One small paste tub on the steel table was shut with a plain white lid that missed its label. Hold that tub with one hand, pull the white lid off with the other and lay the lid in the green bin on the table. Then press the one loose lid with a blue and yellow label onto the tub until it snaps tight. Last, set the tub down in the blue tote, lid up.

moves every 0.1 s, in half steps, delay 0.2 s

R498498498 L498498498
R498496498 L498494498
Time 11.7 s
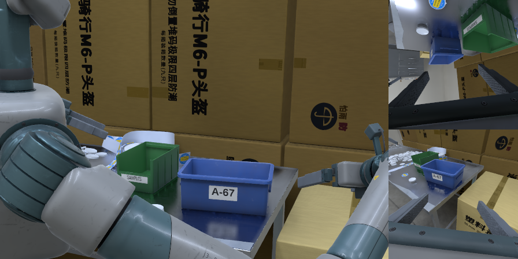C512 R580588508475543587597513522128e541604405 L430581611587544521475504597128e338624568

R498486498e500488502 L498486498e500488502
R498474498e500476502 L498474498e502476500
R498460498e500462502 L498462498e502462498
R498448498e500450502 L498448498e502450502
R498436498e504440501 L498436498e498440508
R498430498e504438501 L498430498e498436512
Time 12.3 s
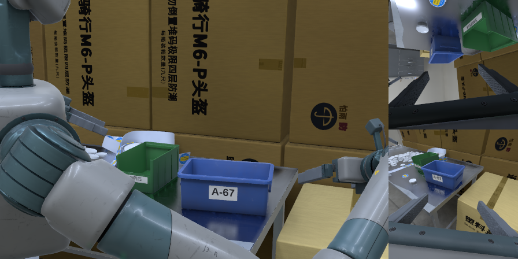C512 R580585508475543587597513522128e541601405 L430577611587544521475504597128e338621568

R498434498e504440501 L498434498e498438508
R498440498e502442502 L498440498e501442504
R498442498e500444502 L498442498e502444502
R500442498e500444502 L498442498e502444502
R498444498e500446502 L498444498e500446500
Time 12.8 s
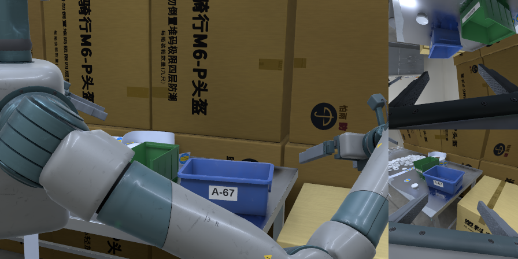C512 R580572508475543587597513522128e541589405 L430565611587544521475504597128e338609569

R498444498e500444502 L498442498e500444502
R498446498e500446500 L498444498e500446500
R498444498e500446500 L499444496e502446500
R498444498e500446502 L499444496e502446500
R498444498e500444502 L500442498e502444500
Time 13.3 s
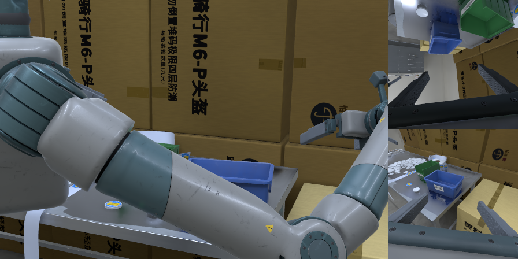C512 R580561509475543587597513522128e541578405 L430554611587544521475504597128e338597569

R498442498e500442502 L498440498e502442500
R498442498e500442500 L498440498e500442500
R499440496e500442500 L498442498e500442500
R499442496e500442502 L498442498e500444500
R499442496e500444502 L498444498e502444498
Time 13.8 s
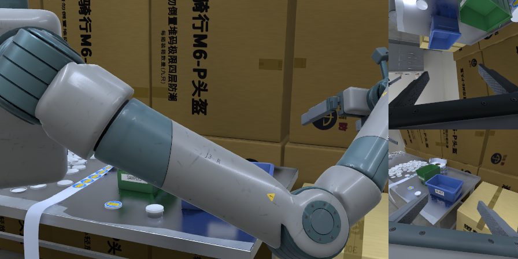C512 R580550509475543587597513522128e541567405 L430542611587544521475504597128e338586569

R498450498e498448502 L498450498e503450495
R498460498e498456502 L499460496e502460492
Re498472502 L499474496e501474494
hold
hold
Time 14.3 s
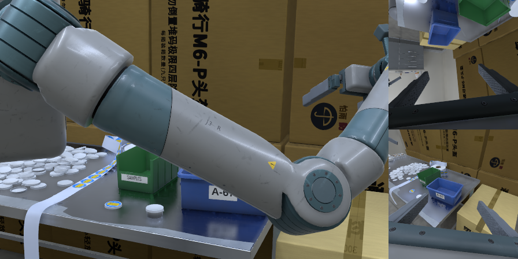C512 R580539508475543587597513522128e541556405 L430532611587544521475505597128e338576568

R500494498
hold
L498496498
hold
R494500499500500500460 L504502499504502501460
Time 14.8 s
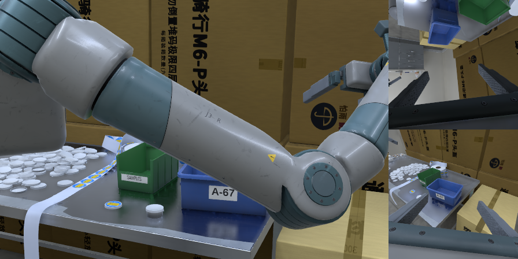C512 R580538508475543587597513522128e541554405 L430531611587544521475504597128e338574568

R483510503502500500460 L528522502518508504460
R465524509504500499464 L556546504535518509465
R441544520508500500500 L587570506554526513500
R419562528511500498500 L603588507566534518500
R403574533513500499500 L611600505575538522500
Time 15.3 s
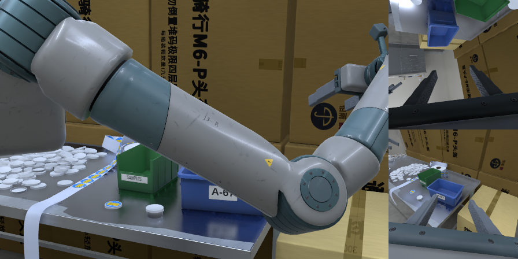C512 R577540510475542587597513522080e540556405 L435535611587544521480493598084e340576567

R396578535513500499500 L612608501581542525500
R395580535515500499500 L609612496586546528500
R394580537515500499500e410592499 L604618491589550533500
R392582537515500499500e403590502 L597622486592554538500
R394582537513500499500e401584504 L588624480594556540500
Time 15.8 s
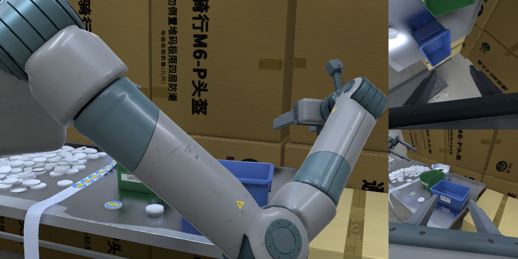C512 R558556517476535590597510522080e527574402 L458556613586547521512443581084e349583565

R394580537512500501500 L577624475593560544500
R395580535512500501500 L564624468592564548500
R395580535515500499500 L549622461589568551500
R395582535515500499500 L536620456585570553500
R394580537515500499500 L519616449580574556500
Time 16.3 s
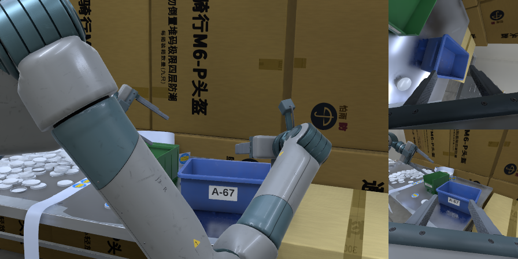C512 R537573525476527593597507523080e507591403 L475582609578559521555419520084e351582569

R394580537513500499500 L506612444576576557500
R394580537513500499500 L492608439569578560500
R395582535513502499500e385540511 L481602437563580560500
R395582535513502499500e385534515 L469594434555578559500
R399578534513502499500 L462584437547574557500
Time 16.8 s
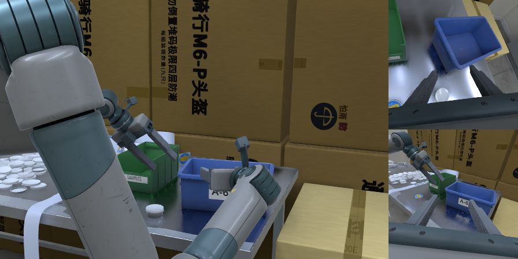C512 R516590533476518595597504523080e485602403 L478605599562575521572455447084e352571584

R412566529510500500500 L463566445535562548500
R432552522508500500500 L466548456525550538500
R459532512 L478528471513532523500
hold
hold
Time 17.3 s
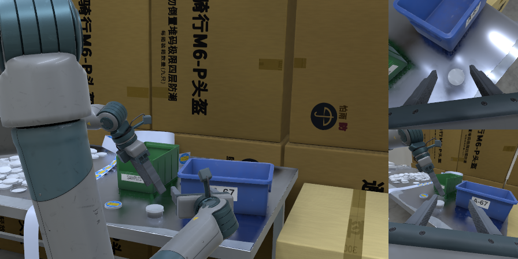C512 R498604539477511597597502523080e465607405 L472620588544588521547497412084e360563596

hold
R498498498
hold
L498498498
hold
R499496496 L497496495
Le501508494
R499496496 L499496496
hold
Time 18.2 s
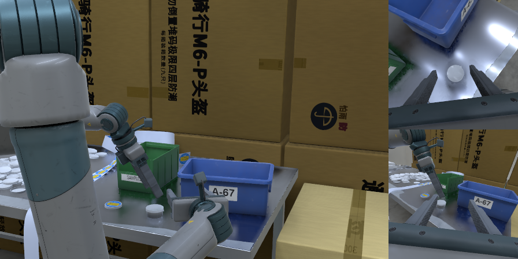C512 R496605540477511597597502523080e463607406 L471622587542589520543500410084e362562597

hold
R498498500 L500500498
R488504508502500500500 L502508498
R477514522 L504520499
R456528544504500499500 L510536500
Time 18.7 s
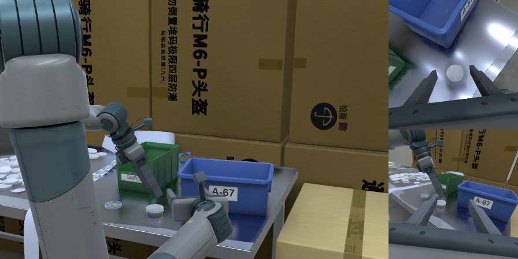C512 R496605539477511597597502523080e463608405 L471621586542589520543500410084e361563596

R440540561506500499500 L512548501
R430544571508500500500e444502560 L512552501502498502500
R433544568506502499500 L508546500
R444534554504502499500 L505536497
R460522536 L500526498
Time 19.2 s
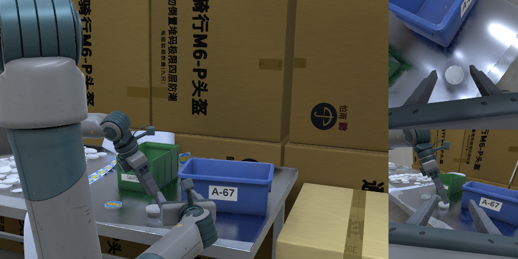C512 R488611549477507597597501523080e456608412 L473629587541589520544500410084e363567594

R477512520502500498500
hold
hold
hold
hold
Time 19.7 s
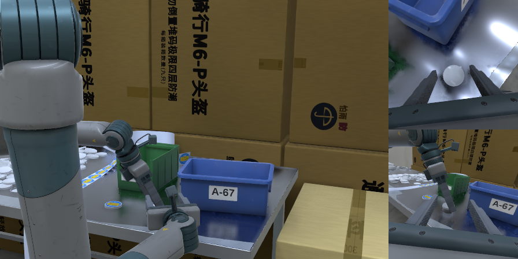C512 R480616556478505597597500522080e450608419 L474634587541589521544501410084e364570592

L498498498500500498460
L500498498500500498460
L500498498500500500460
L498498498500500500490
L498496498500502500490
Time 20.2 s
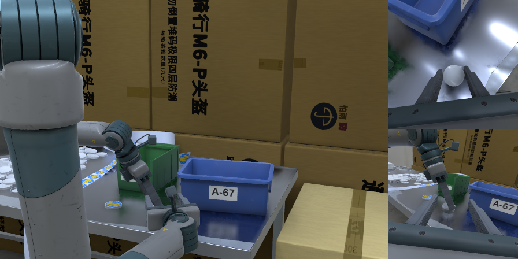C512 R480616557478505597597500522080e450608419 L474634587541589521544500410054e363570591

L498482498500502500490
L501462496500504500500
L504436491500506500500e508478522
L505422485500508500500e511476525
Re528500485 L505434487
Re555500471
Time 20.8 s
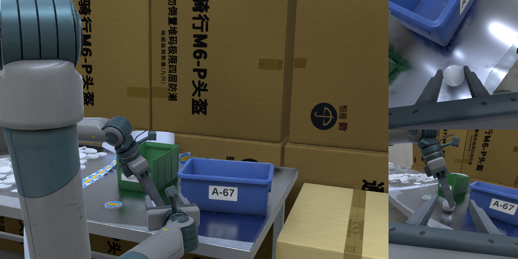C512 R480616557478505597597500522080e450608419 L474630586541589520542500409055e364568594

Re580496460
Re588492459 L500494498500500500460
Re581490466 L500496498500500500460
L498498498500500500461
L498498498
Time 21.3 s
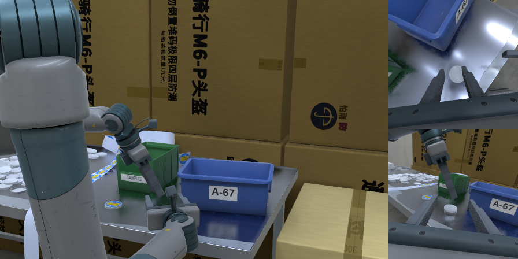C512 R480616557478505597597500522080e461608414 L475622585542589518540500408039e365565596

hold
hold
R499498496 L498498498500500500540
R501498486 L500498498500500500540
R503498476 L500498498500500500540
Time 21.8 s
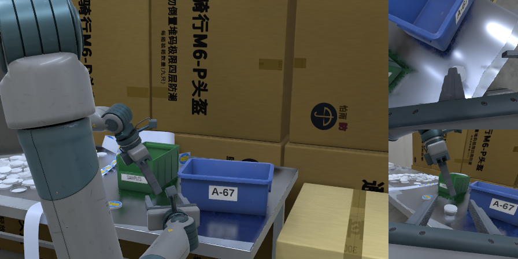C512 R480616557478505597597500522080e467607411 L474622585542589518540500408000e365565596

R506498471 L498498498500500500540
R506496471 L499500496
L503514495
R501496488 L508532491500502500500
L511548488
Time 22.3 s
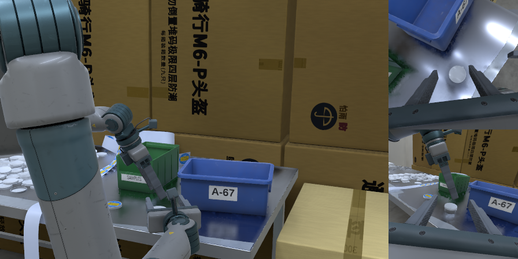C512 R481616553478505597597500522080e467607407 L475622585542589518540500408080e365565596

L511554488500504498500
L508550489
L504542493
L501526494
hold
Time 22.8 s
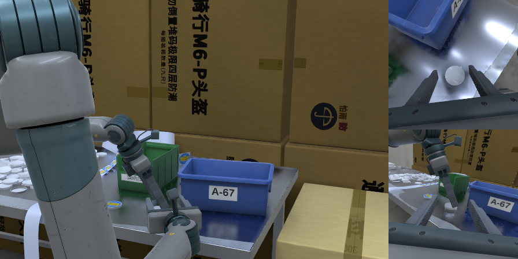C512 R481616552478505597597500522080e467607406 L476631583542589517538500408080e366570593

hold
hold
hold
L498498498500500500460
L498498498500500500460
L498498498500500500460
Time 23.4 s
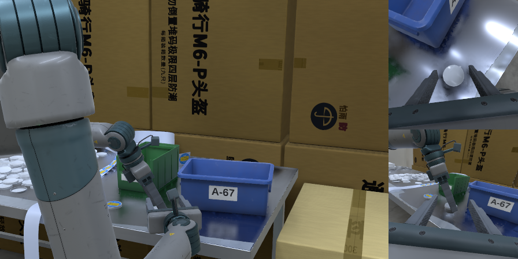C512 R481616552478505597597500522080e467607406 L477635583543589517538500408080e366571592

L498498498500500500490
L500494500500500500490
L500482498502500500490e502500500
L500468498e503496505
Re517496497 L498470498
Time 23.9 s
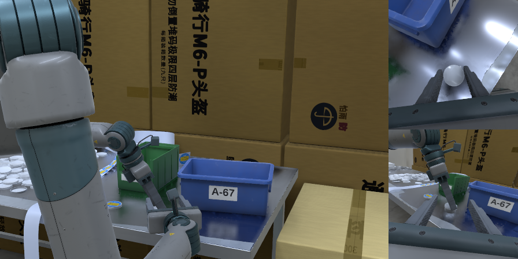C512 R481616552478505597597500522080e467607406 L477634583543589517538500408054e366571592

Re533494491
Re545490489
R496500507e547490498 L501476496500500500500
R495500522e538490514 L501446494
R488502547e522494543 L502418492
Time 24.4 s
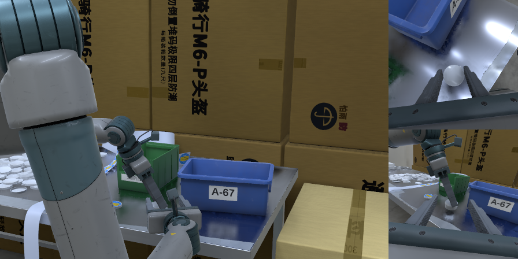C512 R481616552478505597597499522080e471606405 L477631583542589518538500408054e366570592

R482502578500500502500e506496577 L501406488500502500500
R476504595e494496597 L499416487
R477502601e490494604 L500434490
R477504591e488492596 L500458492
R479502579e489490583 L499476494
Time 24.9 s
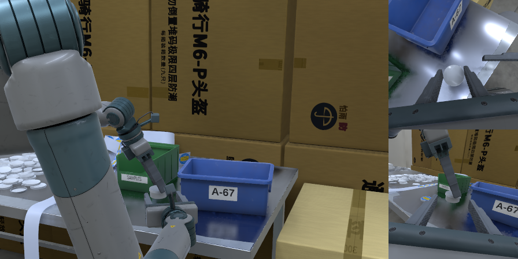C512 R478617565478505597597500522080e475605415 L477616582543589518538500407054e368566597

R484502568e489490573
R485500562e488488567
R487502554e490488559
R489500545e492488549
R492500529e495492536
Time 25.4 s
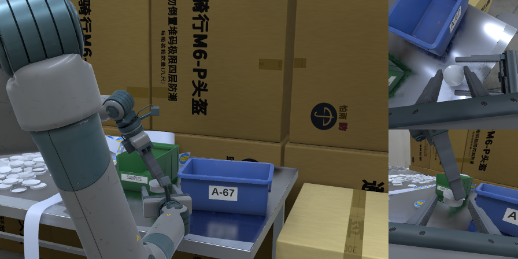C512 R475617581477505597597500523080e472603431 L477612581543589517537500407054e370565598

Re498496520
hold
hold
R498498498500500500460
R498498498500500500460
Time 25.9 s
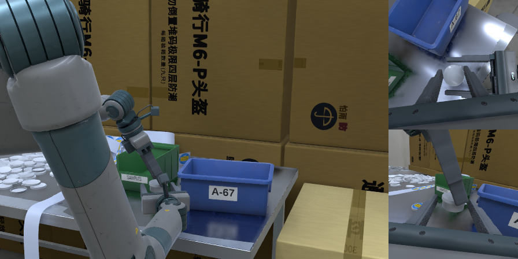C512 R473618586478505597597500522080e470602438 L477612581543589517537500407054e370565598

R498498498500500500460
R498498498500500500460
R498498498500500500490
R500496498500500500490 L500494498
R500496498500500500490 L500486498
L500480498
R498500498 L500474498
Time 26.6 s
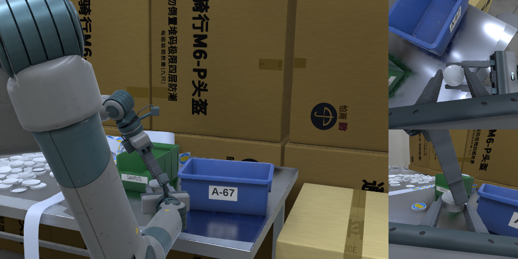C512 R473618586478505597597501522049e471602438 L477612581542589517537500407054e370565598

L499464496
L499452496
L499450496
L498454498
L498466498
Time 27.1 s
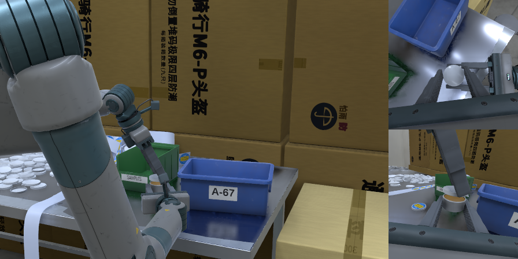C512 R473618586478505597597501522049e471602438 L477607581543589517537500407054e371563600

L498480498
hold
hold
hold
L500498502
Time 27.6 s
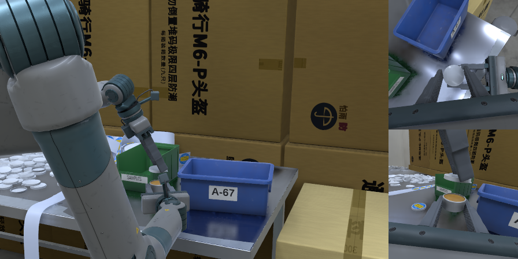C512 R473618586478505597597501522049e471602438 L477601581543589517537500407054e373561603

L495498515500496502500e494496501
L490498537497488504500
L481498570495478505500
L475500601492468507500
L468500622492462509500e467450520
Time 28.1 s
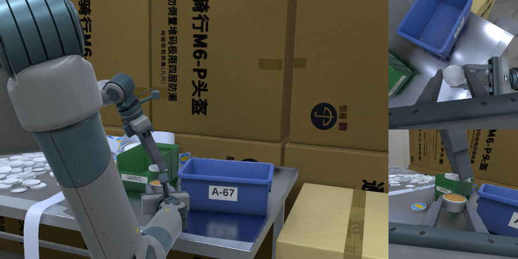C512 R473618586478505597597501522049e471602438 L476600585541589518541500409054e373560603

L466498632492460509500e472454519
L466498634492458509500e478460516
L466498634492458509500e487464516
L464498633492458511500e495470513
L464498633492458511500e503476513
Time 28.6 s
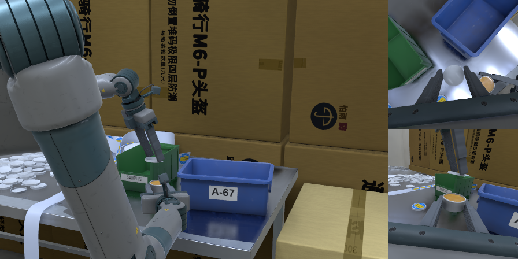C512 R473618586478505597597501522049e471602438 L470601610531593521563497422054e367551607

L464498633492458511500e511480515
L464498633492458509500e518486514
L464502631492458509500e526490514
L465506628492458509500e534498511
L467524616494460509500e543510507
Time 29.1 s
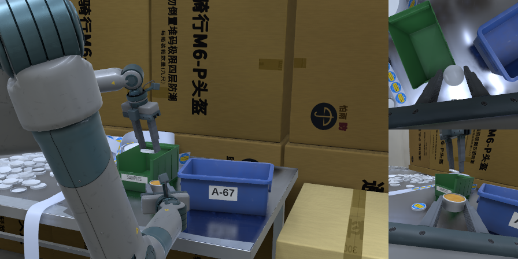C512 R473618586478505597597501522049e471602438 L463602637518596521583497444054e367545610

L471548600494464509500e545524501
L478578573497474505500e539538492
L486604546e530548484
L493618523e523554476
L496620507e522556474
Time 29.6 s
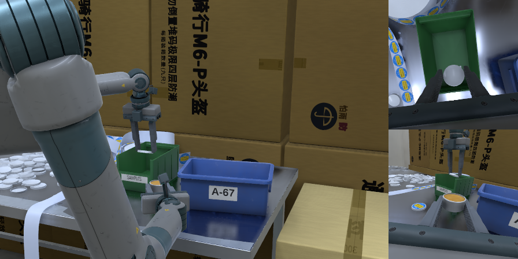C512 R473618586478505597597501522049e471602438 L457611659507598519594499466054e374547611

L498604500e519550475
L498582498e517540479
L499560496
L498542498502500500500
L499526496
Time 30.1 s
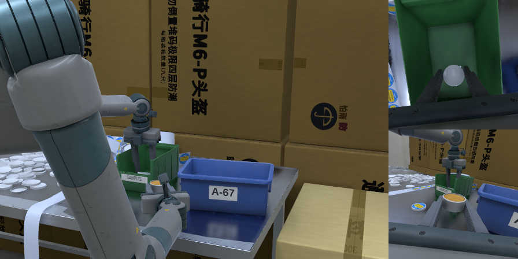C512 R473618586478505597597501522049e471602438 L457632661507598519595500468054e378557606

hold
hold
hold
hold
L500496498500500500518
hold
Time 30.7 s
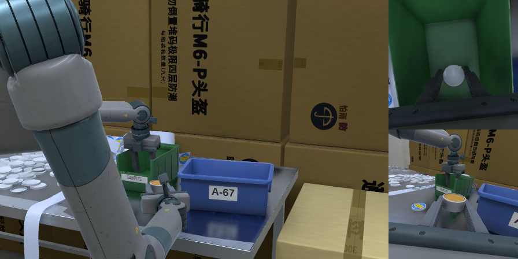C512 R473618586478505597597501522049e470601438 L457637661506598520595500468054e379560605

hold
L498498498
L498488498500502498500
L498468498502506498500
L500436498505510497500
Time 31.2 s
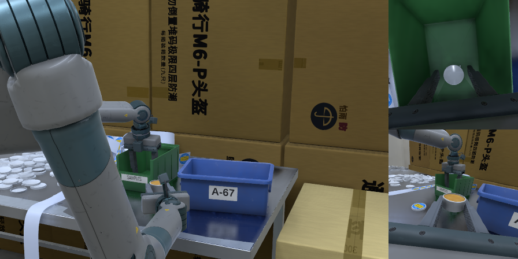C512 R473618586478505597597501522049e470601438 L457637661506598520595500468072e379560605

L500402498507516495500e467454522
L495382485508522493500e448440522
L485378464510528492500e427428517
L478400432510530492500e414444500
L467436405510530492500e409478477
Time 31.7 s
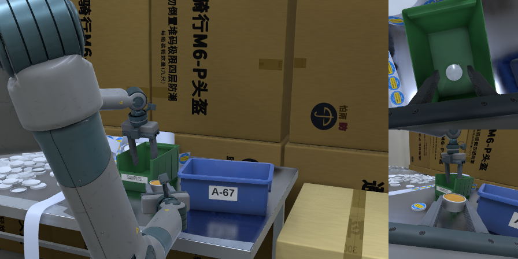C512 R473618586478505597597501522049e471602438 L457621660512597523591499459072e373553608

L460470387509528494500e408502460
L452492378509526494500e407514448
L450506371508524493500e406518439
L448518368508524493500e408524432
L448526368508524493500e412528424
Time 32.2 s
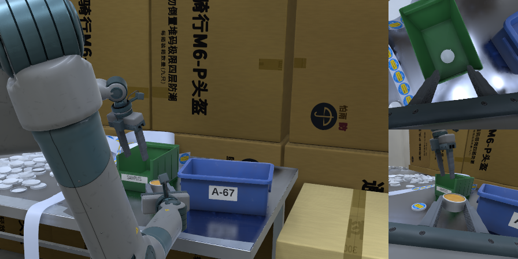C512 R473618586477505597597501523049e471602438 L450611641522594527581498441072e355547603

L450536371509526494500e415530417
L452544378509526494500
L456552387509524494500
L463552402507520495500
L472542427505516495500
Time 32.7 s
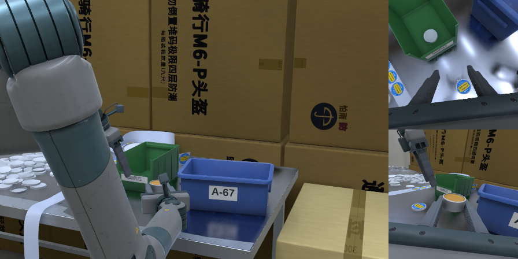C512 R473618586478505597597501522049e471602438 L440618615531591528569499428072e337553588

L482528451
L489516473
hold
hold
hold
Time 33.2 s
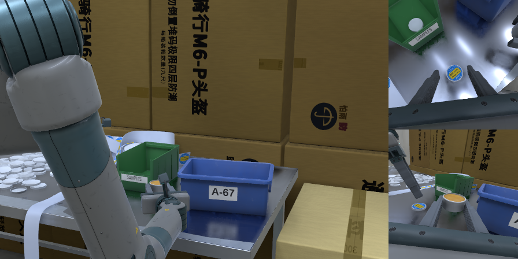C512 R473618586478505597597501522049e471602438 L435625604535589528563500422072e328556576

hold
L504516501
L509536504
L513554507e520534490
L513562507e521536488
L509556504502502500500e517532487
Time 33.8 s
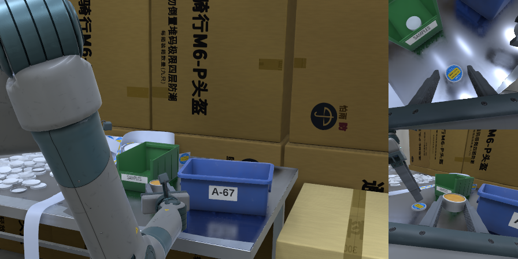C512 R473618586478505597597501522049e471602438 L436629604535589528563500422072e329557576

L504544501e513524488
L500526500
L498512498500500500500
hold
hold
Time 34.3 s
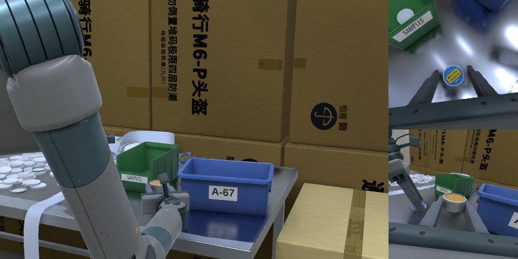C512 R473618586478505597597501522049e471602438 L438639605535589528562500422072e332563573

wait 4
L500498500
hold
hold
hold
L498496498500500500460
L498496498500500500460
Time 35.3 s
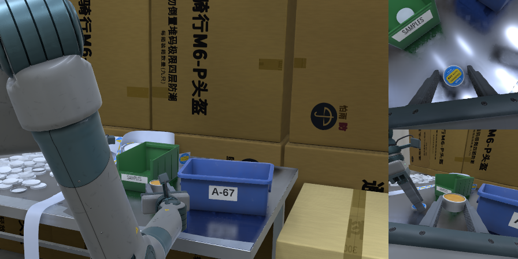C512 R473618586478505597597501522049e471602438 L438639605535589528562500422072e332563573

L498496498500500500460
L500498498500500500490
L500496498500500500490
L501482496500502502490
L503462495500506502500
L515436487497510505500
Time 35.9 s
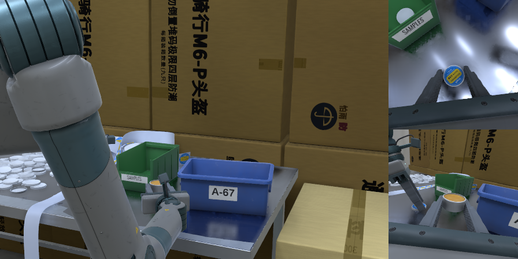C512 R473618586478505597597501522049e471602438 L438639605535589528562500422055e332563573

L529414478496516507500e525458567
L545400469496518509500e546458581
L557394463496520511500e563458591
L564394458496520511500e578460594
L569398455494520511500
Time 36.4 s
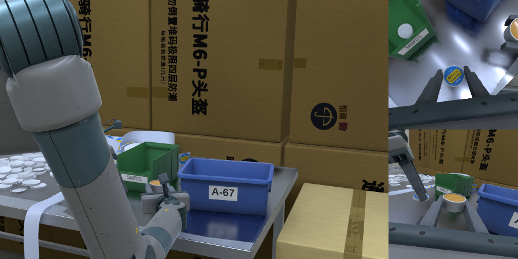C512 R473618586478505597597501522049e471602438 L443625602534591523555501417055e335557583

L569410455494520509500e599452594
L568426457494520509500e603458585
L569444455494518509500
L575464453494518509500
L580478449494518509500
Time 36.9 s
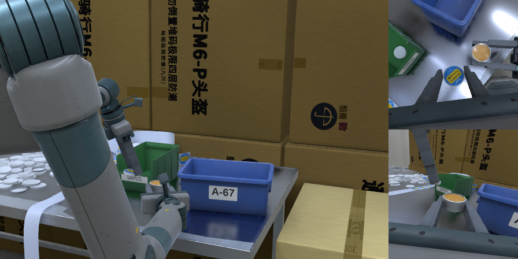C512 R473618586478505597597501522049e470602438 L457607594530594516543502410055e353549601

L582492450496518507500
L580500451496516507500
L566506459e594560483
L550508468e567546481
L531506480e538530485
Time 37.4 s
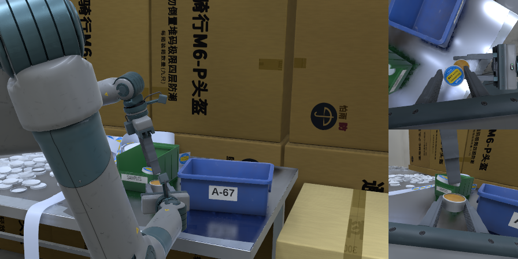C512 R473618586478505597597501522049e471602438 L473604584525596510532501405055e376558605

L515502489500502498500
hold
hold
L500498498500500500500
hold
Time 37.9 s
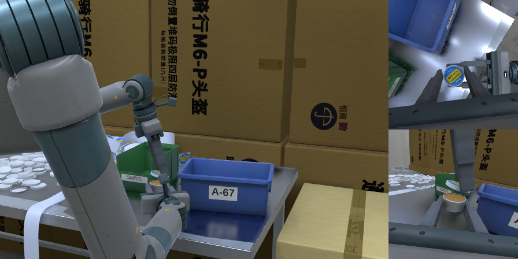C512 R473618586478505597597501522049e471602438 L478605581525596509530501405055e385564603

L500502498500500502500
L498512498499500504500e508498502
L498522498498500508500e509494506
L498526500e504488509
L496522499e500486510
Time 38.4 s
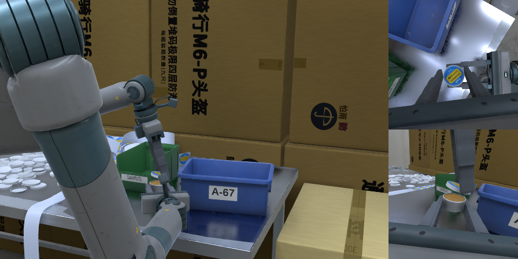C512 R473618586478505597597501522049e471602438 L479607581524597508530501405055e385564603

L496514499
L493508496
L491504496
L489502496500500498500
L491500496504498493500
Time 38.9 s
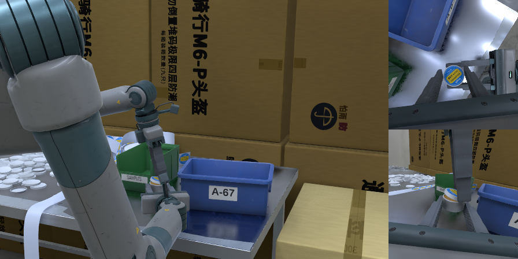C512 R473618586478505597597501522049e471602438 L478611582522597508530501405055e386562604

L491500496504494489500
L493500496504490489500
L495500495504486491500
L497500495504484493500
L497500493503482495500
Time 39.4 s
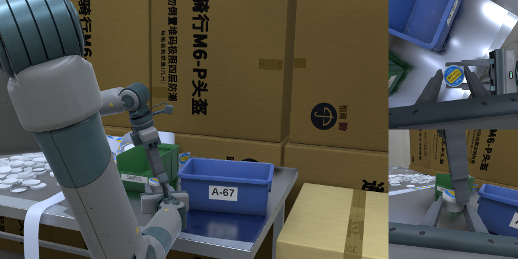C512 R473618586477505597597500523049e471602438 L477611581528595510534500406055e381562604

L497500493503482495500
L497500493504484493500
L497500495504490491500
L497500495504498489500
L496500497507502487500
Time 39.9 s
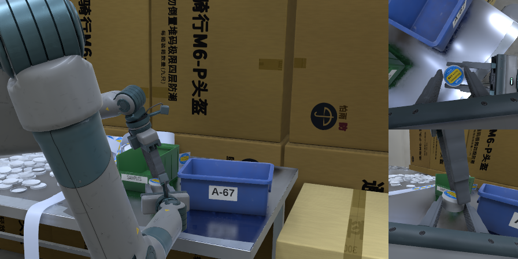C512 R473618586477505597597501523049e471602438 L477611581531594517545501411055e379565601

L496500497506506489500
hold
hold
L498500498
hold
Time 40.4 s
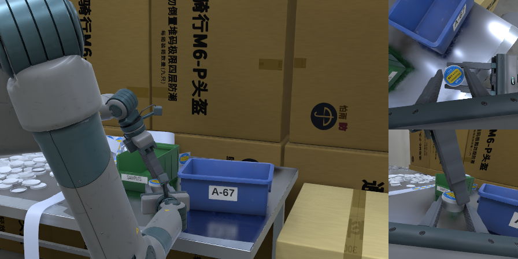C512 R473618586477505597597501523049e471602438 L477612581539590520544501410055e374564601

hold
L498506498
L498510498
L498516498
L498522498
L498524498
L498526500
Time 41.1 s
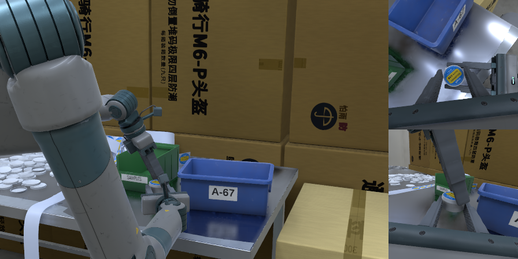C512 R473619586478506597597501522049e471602438 L477612581539590520543501410055e373564601

L498526500
hold
hold
hold
L496510499
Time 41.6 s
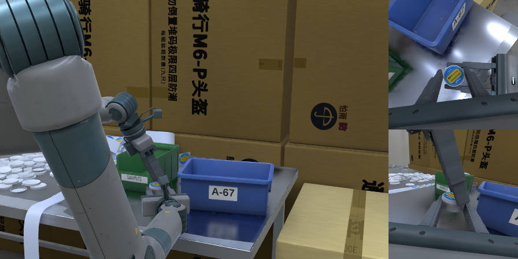C512 R474620586478506597598501522049e470602438 L477614581540590519543500410055e373564600

L496500499e503508495
L496490499
L496484497
L498486498
L499488496
hold
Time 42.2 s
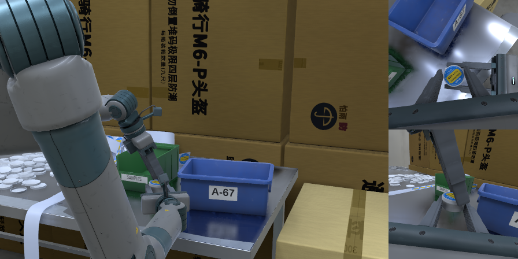C512 R473618586478505597597501522049e470602438 L477612581539590520543501410055e373564600

hold
hold
R501504496498500500531
hold
hold
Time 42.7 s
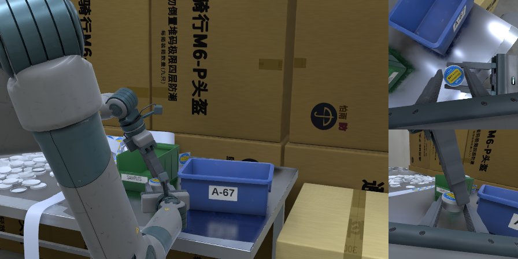C512 R473617586477505597597501523049e471602438 L477611581539590520543501410055e374564601

hold
R499502494 L500494498
R503500478 L500478500
R507498457 L505460503
R516496426 L525444518500498500500
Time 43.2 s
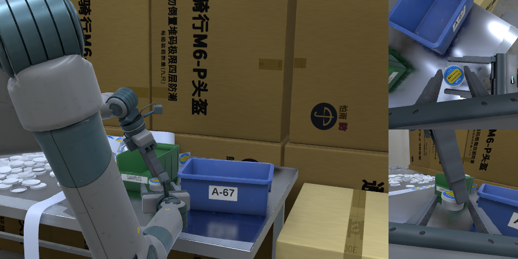C512 R474618586478505597597501522080e471602438 L477610581538590520543501410055e374564601

R521492402 L550438535
R523492390 L576448555e570496519
R523490390 L596464569e581502513
R517492410 L606478580e583508505
R512494433 L609484584500498498500e587506504
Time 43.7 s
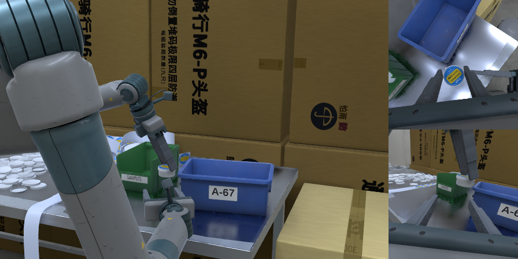C512 R477617570478506597598501522080e475604423 L485601588538590520544501410055e382562604

R506494460 L609486584e590504501
L611488585e592502499
L611492585e595500497
L609504582e593500493
R498498498 L599532574e581508486
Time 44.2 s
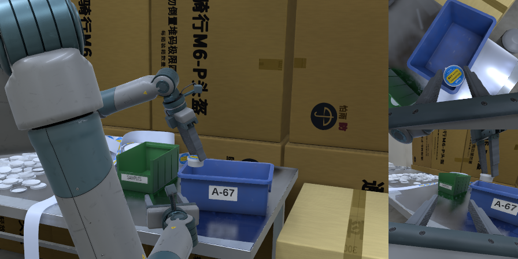C512 R480616559478506597597501522080e477604411 L508598605538590519545500410055e400562605

L583564562e561514480
L554598542e532510486
L530618525503498496500e509518486
L510624510e496526481
L500616502
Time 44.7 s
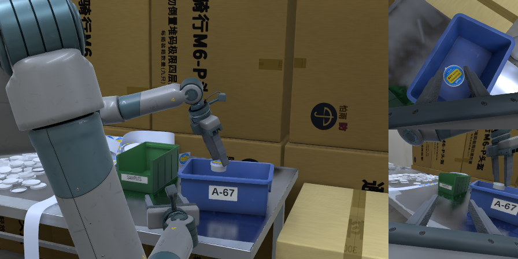C512 R480616559478506597597501522080e477604410 L525609618538591519545500411055e416563603

L496596497e495520485
L496574497e499506496
L496554497500500500500
L496538497
L496524497
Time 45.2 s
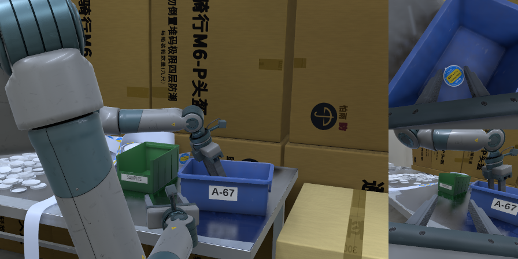C512 R480616559478506597597501522080e477604410 L526630619539590520545501411055e415567600

hold
hold
hold
L498500498500500500519
hold
hold
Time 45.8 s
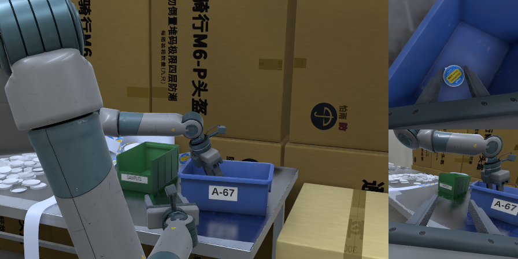C512 R480616559477506597597501523080e477604411 L526634619539590520545500411055e415567600

hold
hold
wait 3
L498494498
L498480498
L500458498
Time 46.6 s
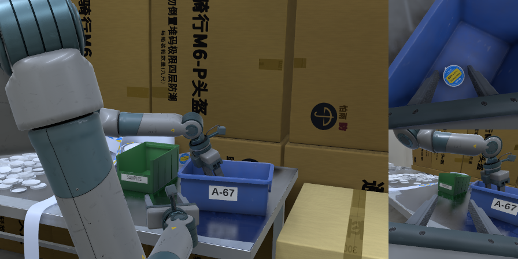C512 R480616559477506597597501523080e477604411 L526634619539590520545500411074e415568600

L500424498
L498394498
L495372497e502458531
L486366491e500456531
L469368483e485456532
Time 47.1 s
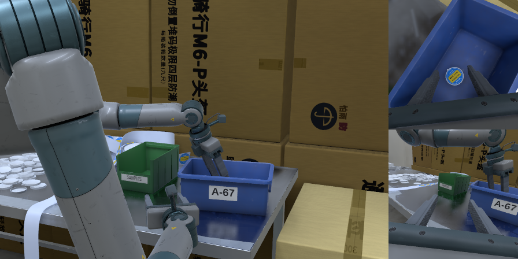C512 R480616559477506597597501523080e477604411 L526622619539590520545500411074e414564603

L452378474e473454531
L436396466e457458530
L429416460e450464526
L436442464e455474519
L450462473
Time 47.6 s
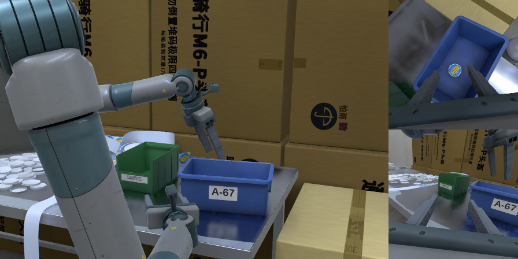C512 R480616559477506597597501523080e477604411 L518598615539590520545500411074e410555609

L471480484
hold
hold
hold
hold
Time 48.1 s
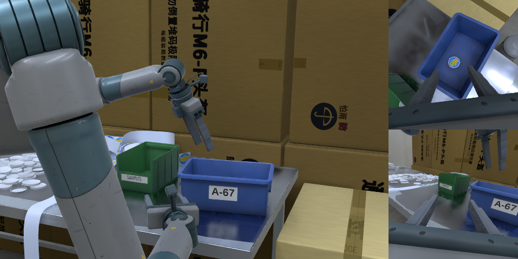C512 R480616559477506597597501523080e477604411 L510592612539590520545500411074e403551612

hold
hold
hold
L499498496
hold
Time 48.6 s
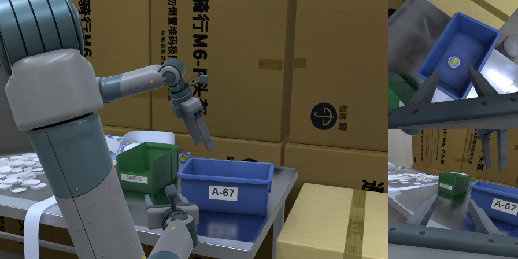C512 R480616559477506597597501523080e477604411 L510592612539590520545500411074e403551612

hold
hold
hold
hold
hold
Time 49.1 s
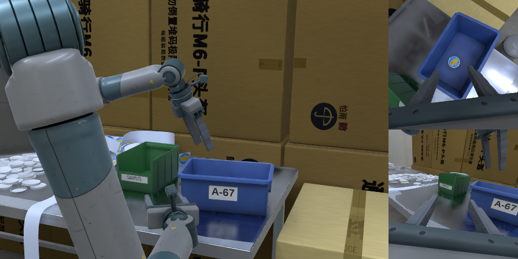C512 R480616559477506597597501523080e477604411 L510592612539590520545500411074e403551612

done
